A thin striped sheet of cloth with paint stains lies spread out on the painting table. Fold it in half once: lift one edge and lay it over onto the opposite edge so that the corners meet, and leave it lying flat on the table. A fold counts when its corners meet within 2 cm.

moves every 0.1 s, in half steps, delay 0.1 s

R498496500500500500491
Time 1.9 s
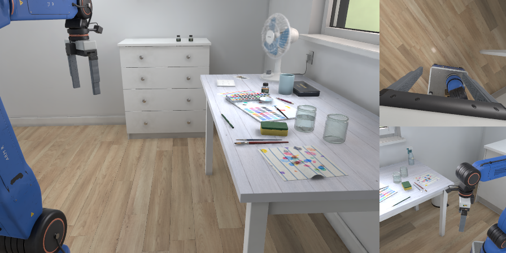C521 R409570516501600500574500432128

R509498493
R529500484502504500481
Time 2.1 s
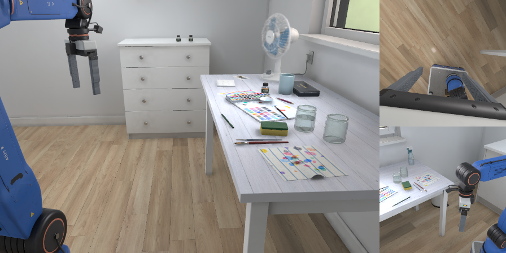C521 R409570516501600500574500432128

R553500470502506500500
R573500459504508501473
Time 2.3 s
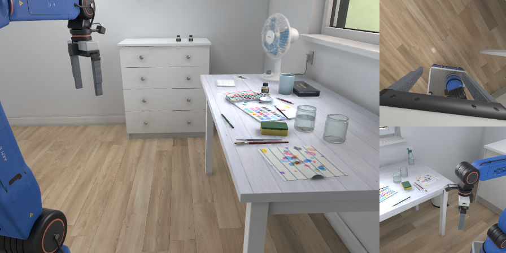C521 R413570514500600501573500431112

R591502451504510501500
R599504447504512501500
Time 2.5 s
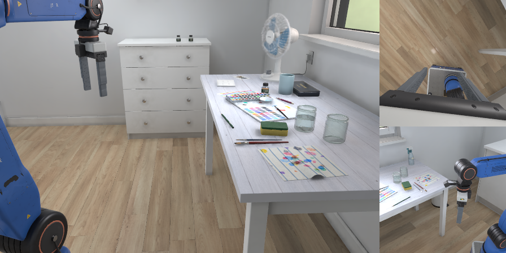C521 R421571510500600503571502429100

R604504445504512501500
R606504444504512501500
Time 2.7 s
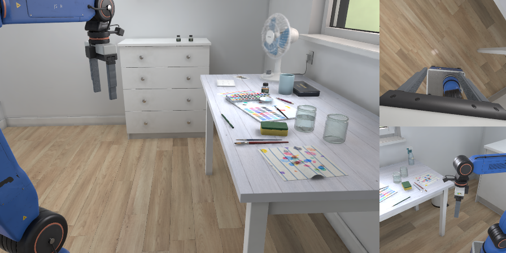C521 R431572504498600504568504427100

R606504444504512501500
R606506444504512501500
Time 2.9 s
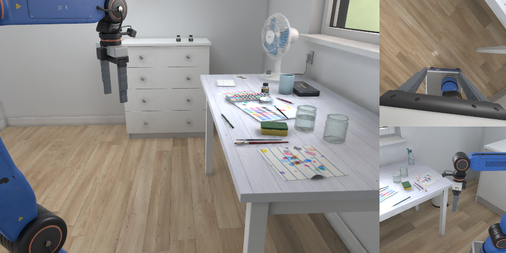C521 R441572499497600506565506424100

R606504444502512498500
R606506444502512498500
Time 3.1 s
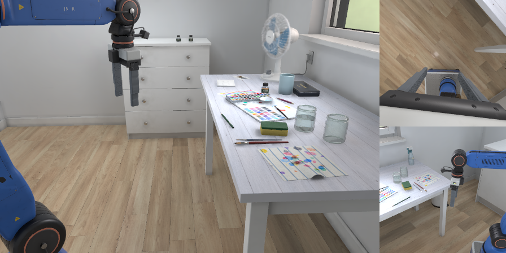C521 R451573493497600508561508422100

R606506444502512500500
R606506444504512501500
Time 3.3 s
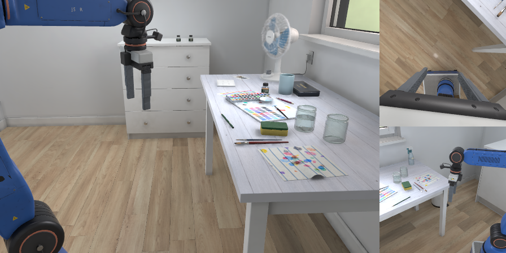C521 R462574488497600509558510419100

R606506444502510500500
R604506443502510500500
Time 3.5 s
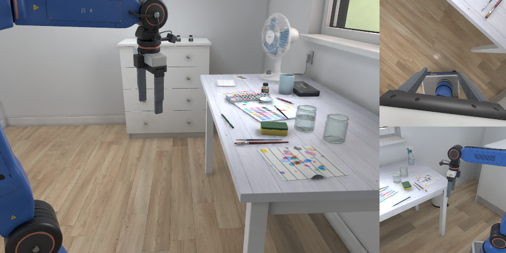C521 R472575482496599511555512417100

R606508444502512500500
R606508444504512501500
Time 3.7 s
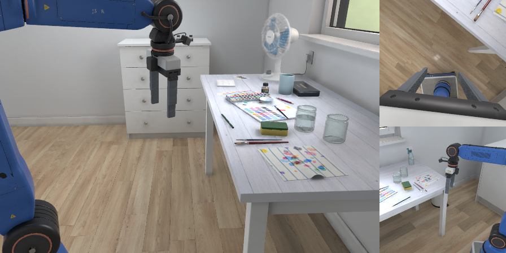C521 R482575476495599512552513416100

R606508444502512498500
R604508445502512500500
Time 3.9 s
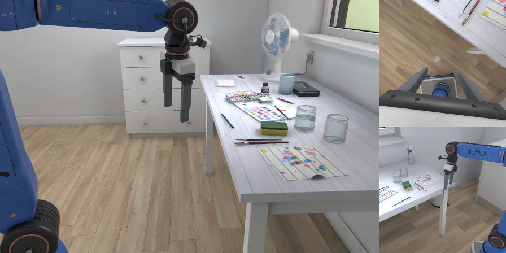C521 R493576471495599514548515414100

R604508445502512500500
R606510446504512501500
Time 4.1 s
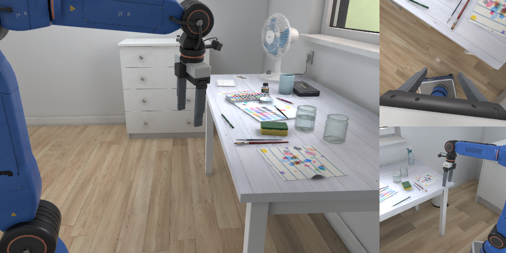C521 R503577465495599516544516412100

R604510443504512501500
R604510445504512501500
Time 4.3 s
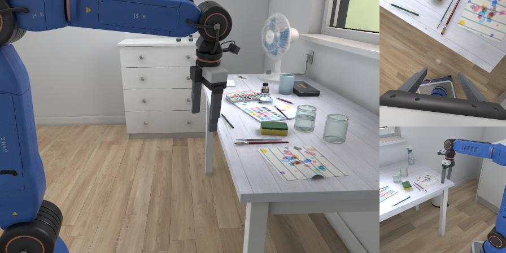C521 R514579460495598518541518410100

R604510445502510500500
R602512445502512500500
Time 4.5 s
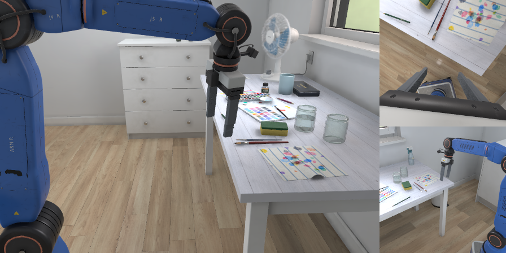C521 R524580454495598519537520409100

R602512445504512501500
R602512445504512501500
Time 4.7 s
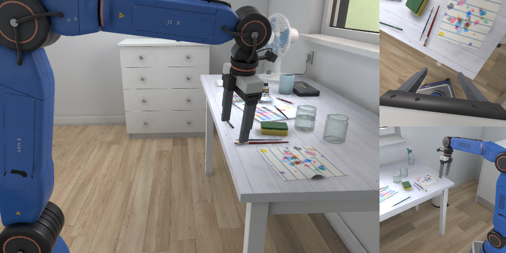C521 R535581449495598520533521408100

R602514445504510501500
R602514445504512501500
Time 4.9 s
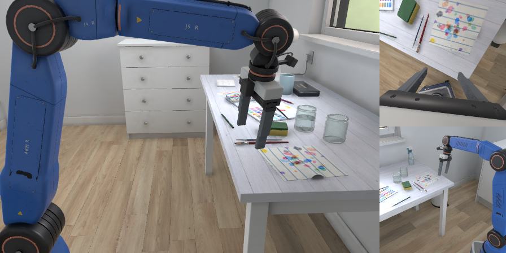C521 R545583443495597522530523407100

R602514445504512503500
R601516447504512503500
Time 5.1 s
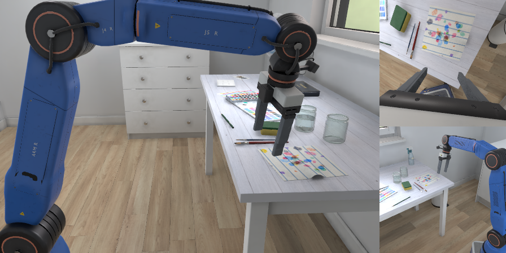C521 R555585437495597524526524406100

R601520447504512501500
R599520447504512501500
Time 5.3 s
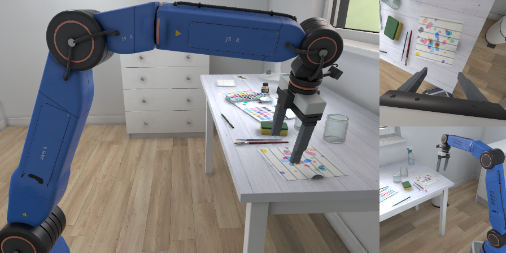C521 R566587432495597526522526406100

R593520450504510501500
R581520458502508500500
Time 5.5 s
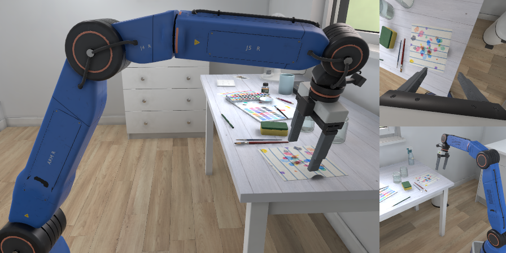C521 R576589427495596527517528405100

R562514467502508500500
R544510477
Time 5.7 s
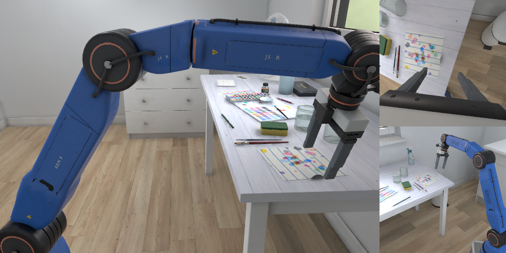C521 R584591423495596528515528405100

R525506486502504498500
R509500493
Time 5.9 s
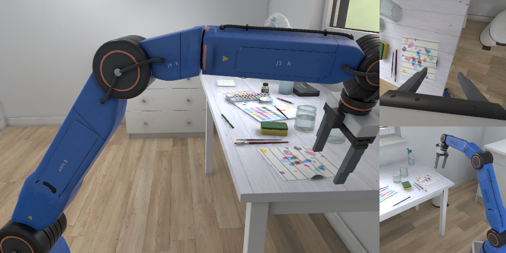C521 R588593420495596529513529405100

R500496498
hold
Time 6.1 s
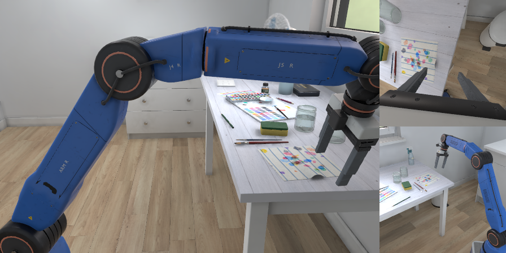C521 R589593420496596529513530405100

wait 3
R496492499
R496490501
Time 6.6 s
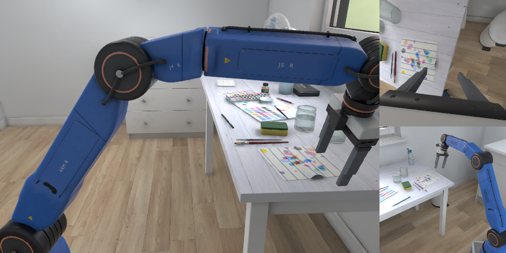C521 R589593420496596529513529405100

hold
hold
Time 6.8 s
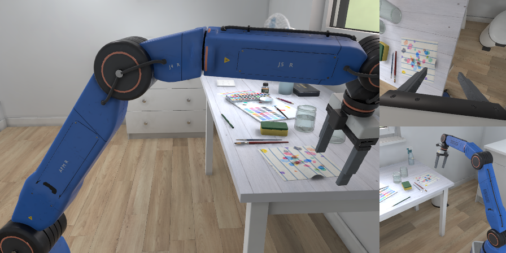C521 R589592420496596529513529405100

hold
R498512512
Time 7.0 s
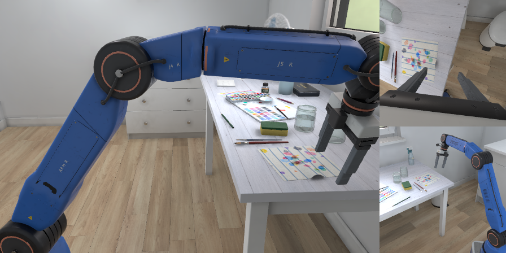C521 R589592420496596529513529405100

R500532526
R501560535500498500500
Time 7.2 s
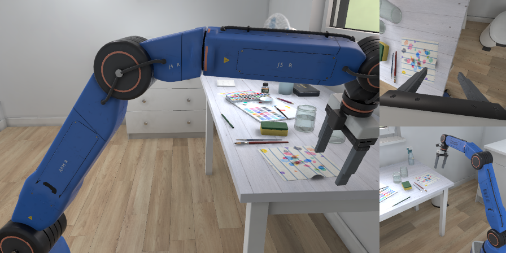C521 R589594422496596529513530405100

R499576530
R499578520
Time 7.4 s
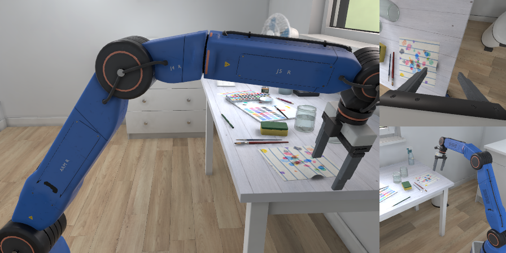C521 R589601425496596529513529405100

R498562512
R499538504
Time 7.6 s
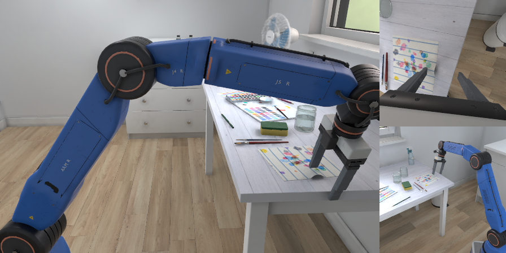C521 R589609427496596529514530405100

R500520502
R498506500
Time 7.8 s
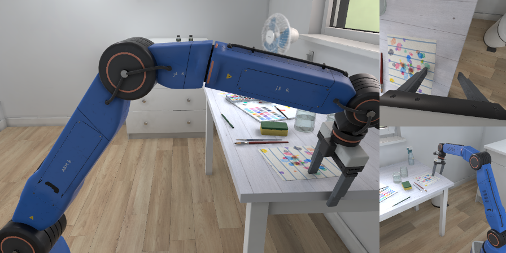C521 R589613427496595529514530406100

hold
hold
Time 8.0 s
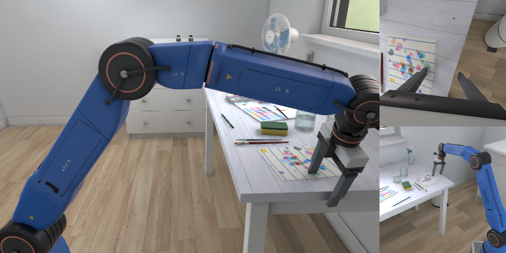C521 R589613427496595530514530406100

R498500488
R500498476496504499500
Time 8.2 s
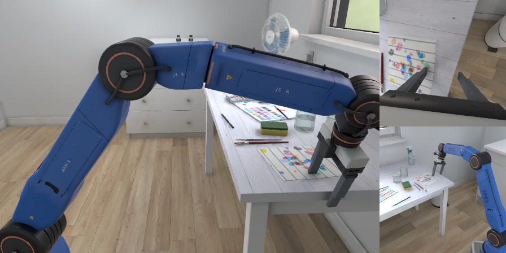C521 R589613427496595531514531406100

R500498460496506499500
R499498451496508499500
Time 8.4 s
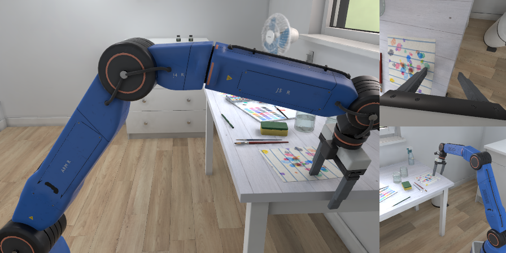C521 R589613424496595530512531406100

R498498445498510500500
R496498447498510500500
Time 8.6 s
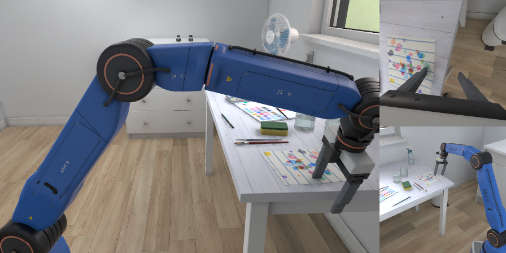C521 R590613419497595530510530405100

R494498446496510499500
R493496452496508499500
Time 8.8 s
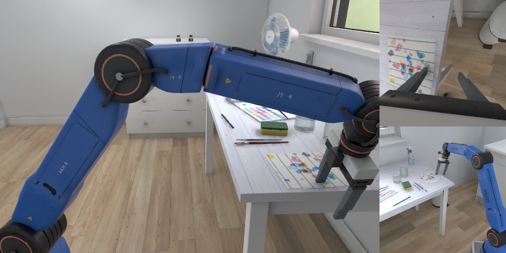C521 R589613414498595531507531405100

R494490471
R497482495498502500488
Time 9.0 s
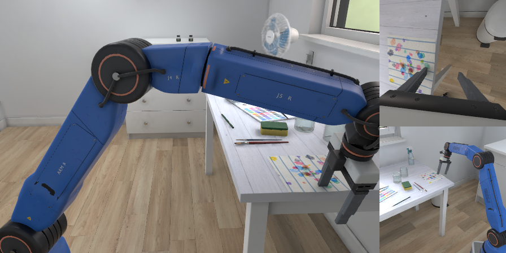C521 R589613410499595530504530405100

R496480528
R494482550498500500476
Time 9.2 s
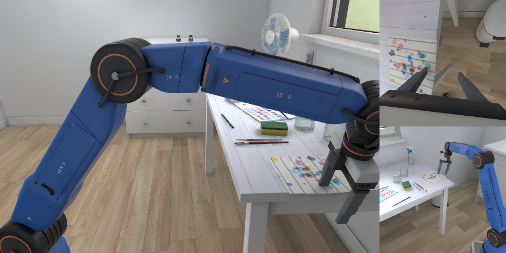C521 R589611410499595530504530405100

R494484564
R494484562
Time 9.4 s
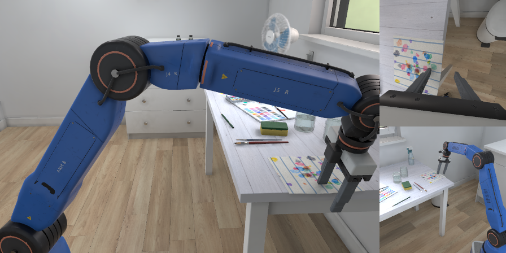C521 R588610416499596529504529404076

R496488540
R498492516
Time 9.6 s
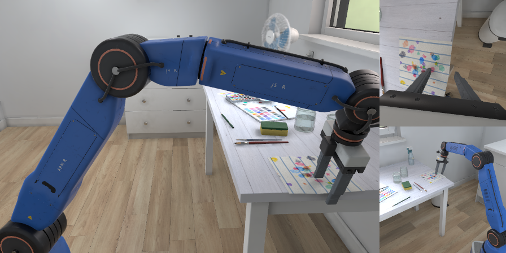C521 R588609422499596529504529404076

hold
R498494500502500500495
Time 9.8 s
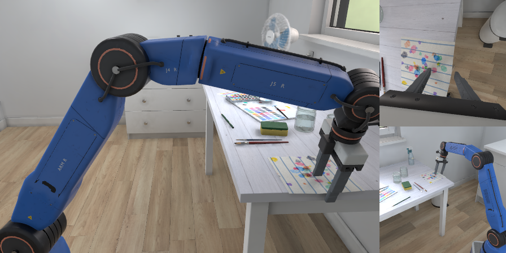C521 R588609423499596529504529404076

hold
R498496500500500500500
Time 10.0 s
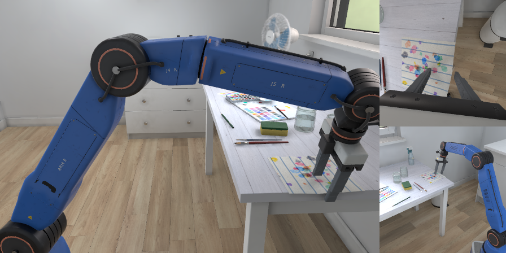C521 R588609423499596529504529404076

hold
R498496502
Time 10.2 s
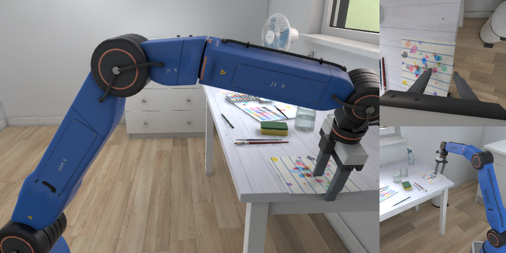C521 R588609423499596529504529404071

R497494506
R498492512
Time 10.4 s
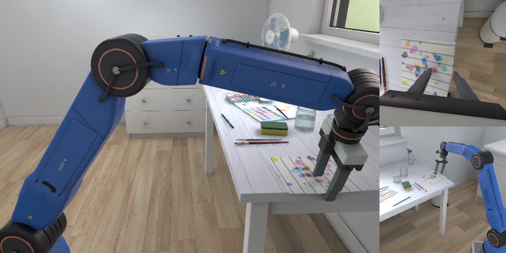C521 R588609423499596529504529404071

R498484514
R496476510
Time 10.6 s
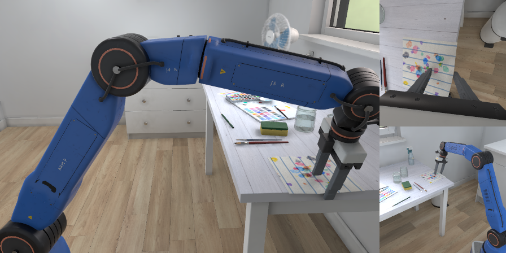C521 R588609424499596529504529404071

R497470508
R497470508
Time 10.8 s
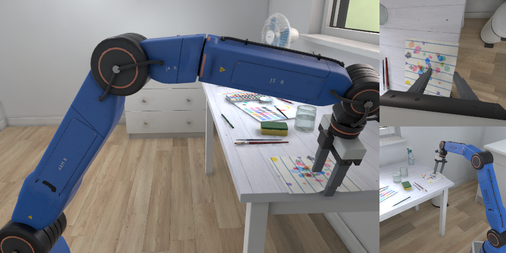C521 R588607425499596529504529404071

R497480506
hold
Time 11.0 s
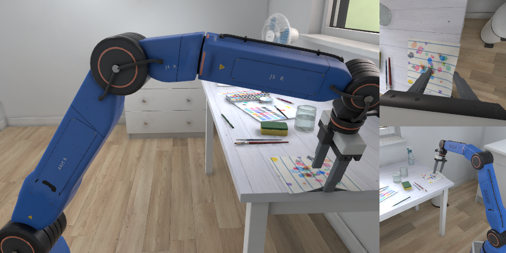C521 R588604426499596529504529404071

hold
R498496500500500500460
R498494500500500500460
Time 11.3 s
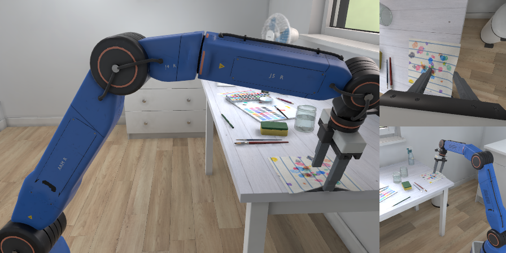C521 R588604426499596529503529404071

R498494502500500500460
hold
R498496500
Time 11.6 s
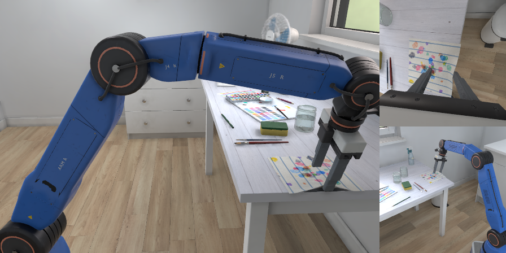C521 R588604426499596529503529404056

R498496500500500500460
hold
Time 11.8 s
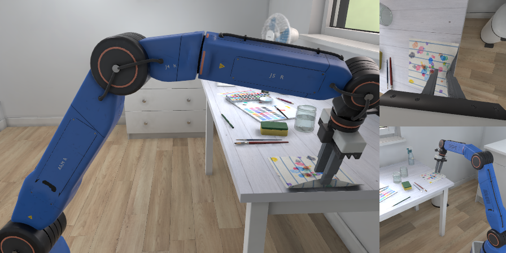C521 R588604426499596529503529404031

hold
hold
hold
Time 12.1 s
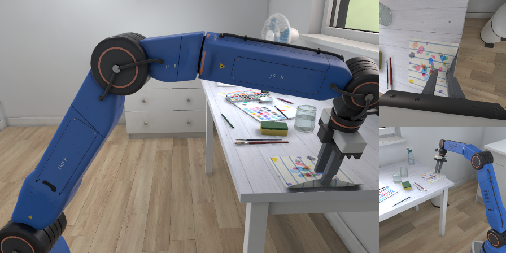C521 R588604426498596529503529404031

hold
hold
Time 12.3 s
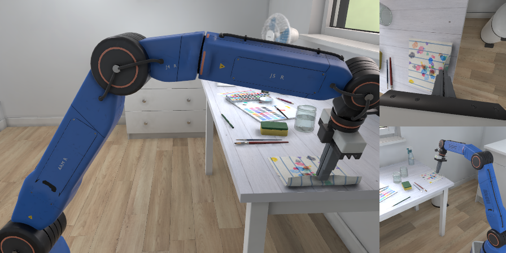C521 R588604426498596529503529404002

hold
hold
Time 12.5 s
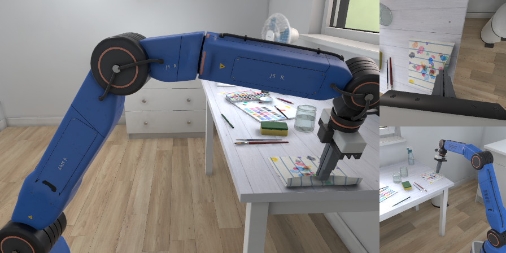C521 R588604426498596529503529404002

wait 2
R498488512486500498500
R496480528472500498500
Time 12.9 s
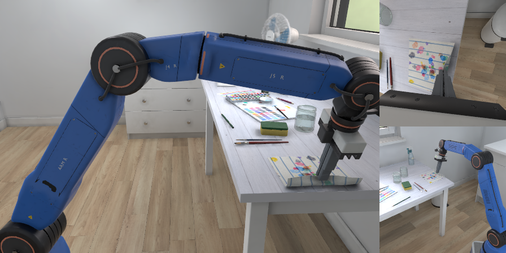C521 R588604426498596529503529404002

R495476548464500496500
R493482556464500498500
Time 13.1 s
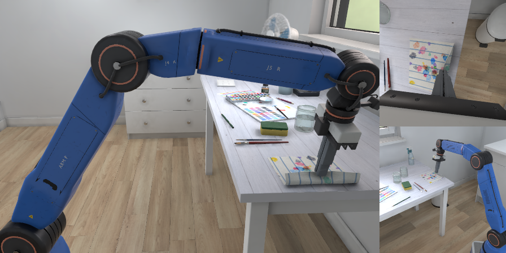C521 R588602430499598518504518402002

R493490568464500498500
R492494578462500498500
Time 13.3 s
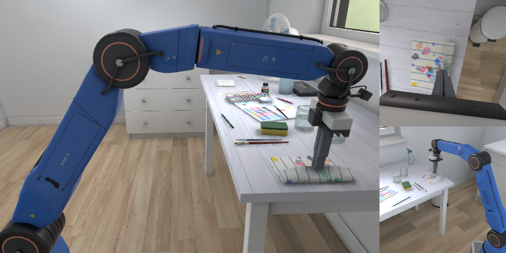C521 R587601436500600506504506400002

R491500584462500498500
R491504586464500498500
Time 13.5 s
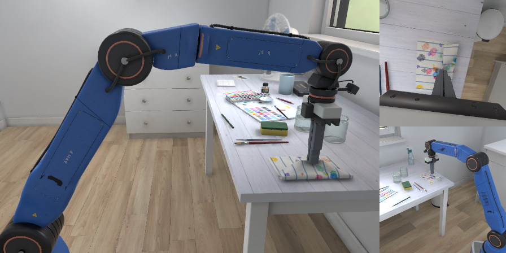C521 R587601443500600493503493400002

R491510584464500498500
R492514576464498498500
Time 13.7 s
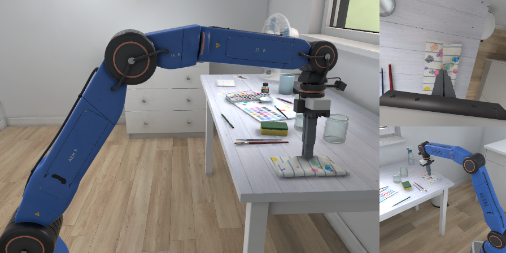C521 R587602452501598480503480402002

R493516558464498498500
R494516540468500499500
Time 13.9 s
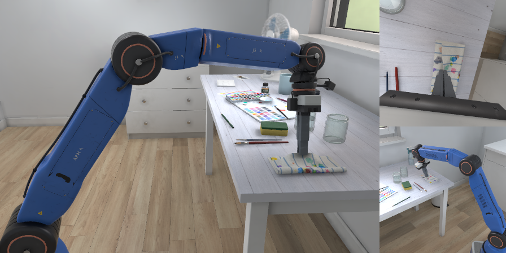C521 R586604459501595468504468405002

R497508522478500499500
hold
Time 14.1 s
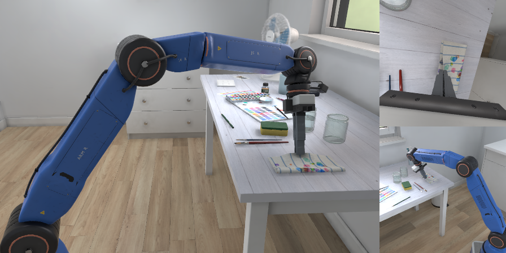C521 R586606463502591458503458409002

hold
hold
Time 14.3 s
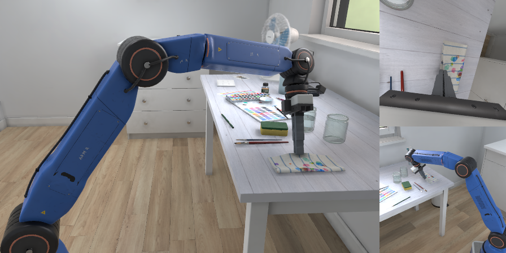C521 R586606463502590456504456410002

hold
R496496499500500500512
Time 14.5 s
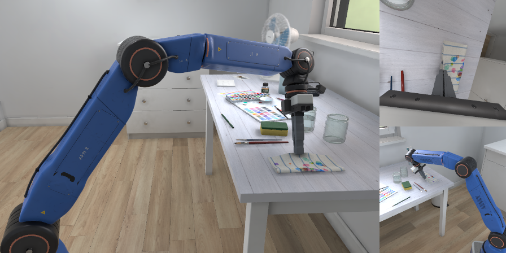C521 R586606463502590456504456410002

hold
R498494500
hold
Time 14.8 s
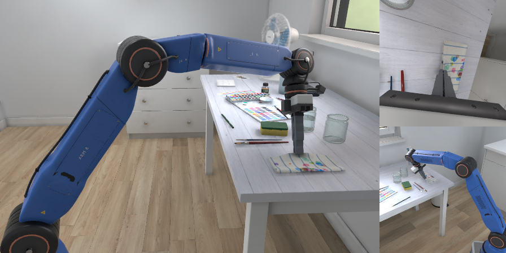C521 R586606463502590456504456410002

hold
hold
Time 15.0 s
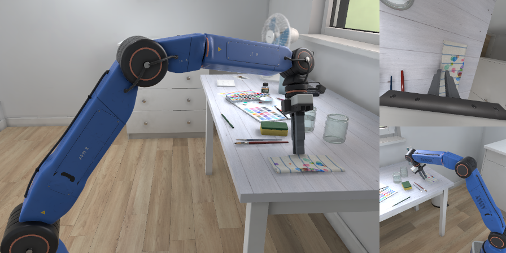C521 R586606463502590456504456410014

R497488506502500500500
R497476518506500499500
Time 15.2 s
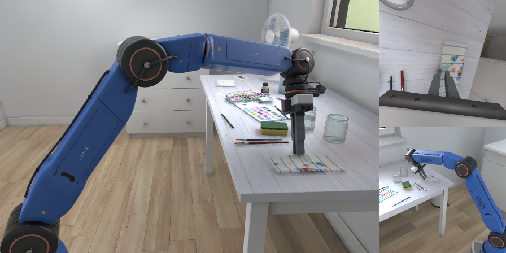C521 R586606463502590456504456410014

R497456530514500500521
R496436540524500502500
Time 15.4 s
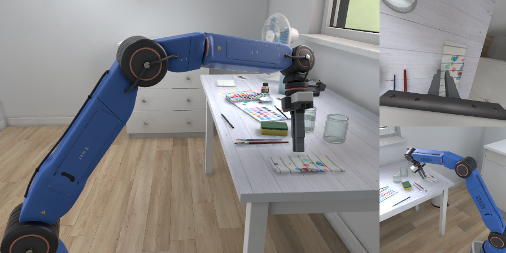C521 R586603465502591459504459409014

R496422538532500501540
R497416534536500502540
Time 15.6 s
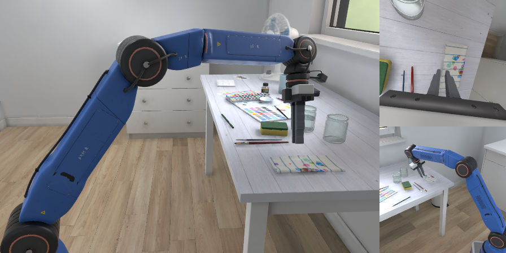C521 R586597470501594467504467406031

R496418524534500501539
R498430516530500501500
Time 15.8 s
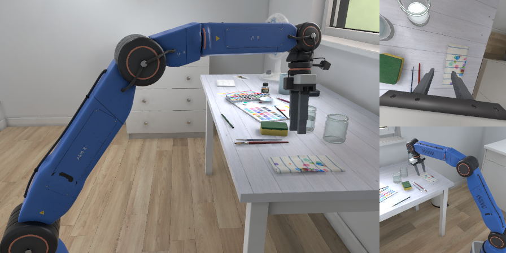C521 R586589473501598479504479402070

R497448506522500501500
R498472502
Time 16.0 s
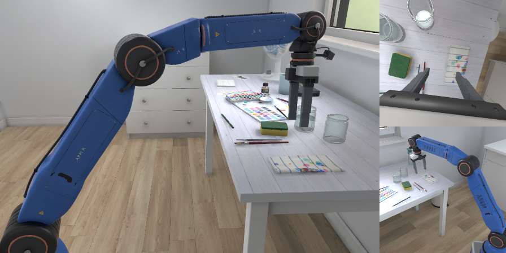C521 R585583474501599489504489401086

hold
hold
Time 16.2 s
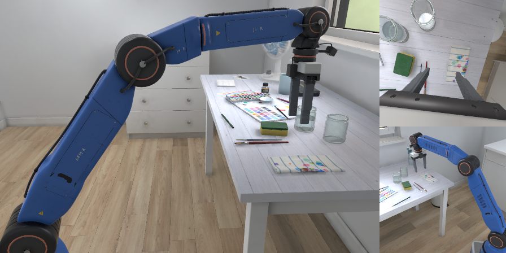C521 R585581474500600491504491400086

hold
hold
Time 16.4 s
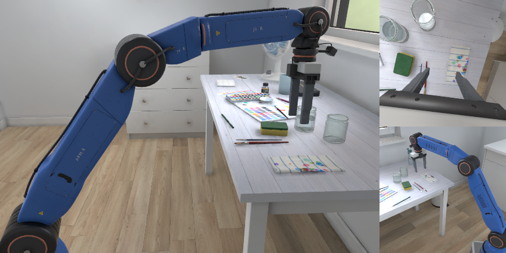C521 R585581474500600491504491400086

hold
R498496498
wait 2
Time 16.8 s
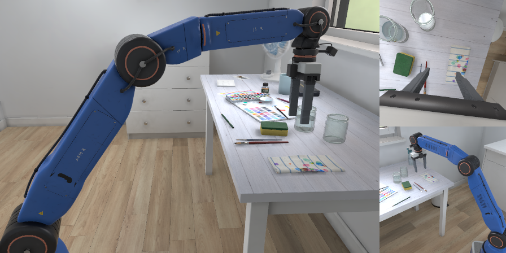C521 R585581474500600491504491400086

hold
hold
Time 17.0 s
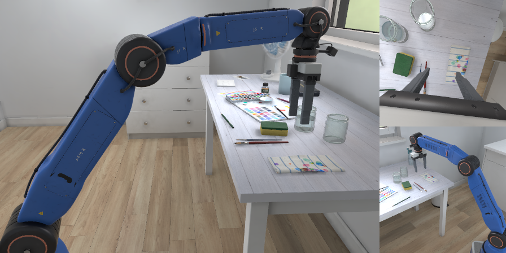C521 R585581474500600491504491400086

hold
hold
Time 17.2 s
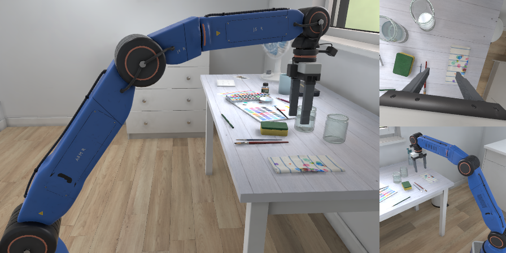C521 R585581474500600491504491400086

hold
hold
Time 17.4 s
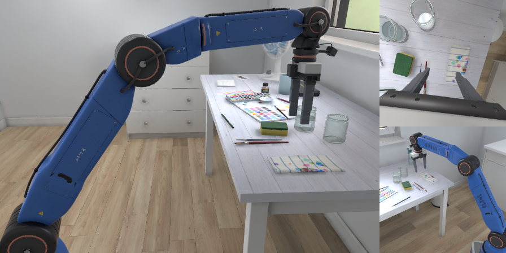C521 R585581474500600491504491400086

hold
hold
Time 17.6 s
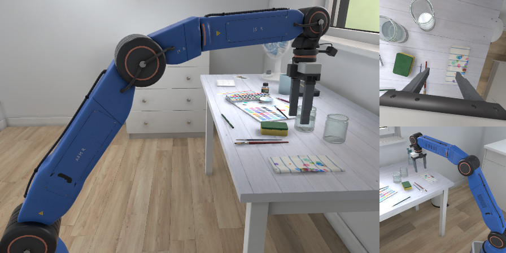C521 R585581474500600491504491400086

done
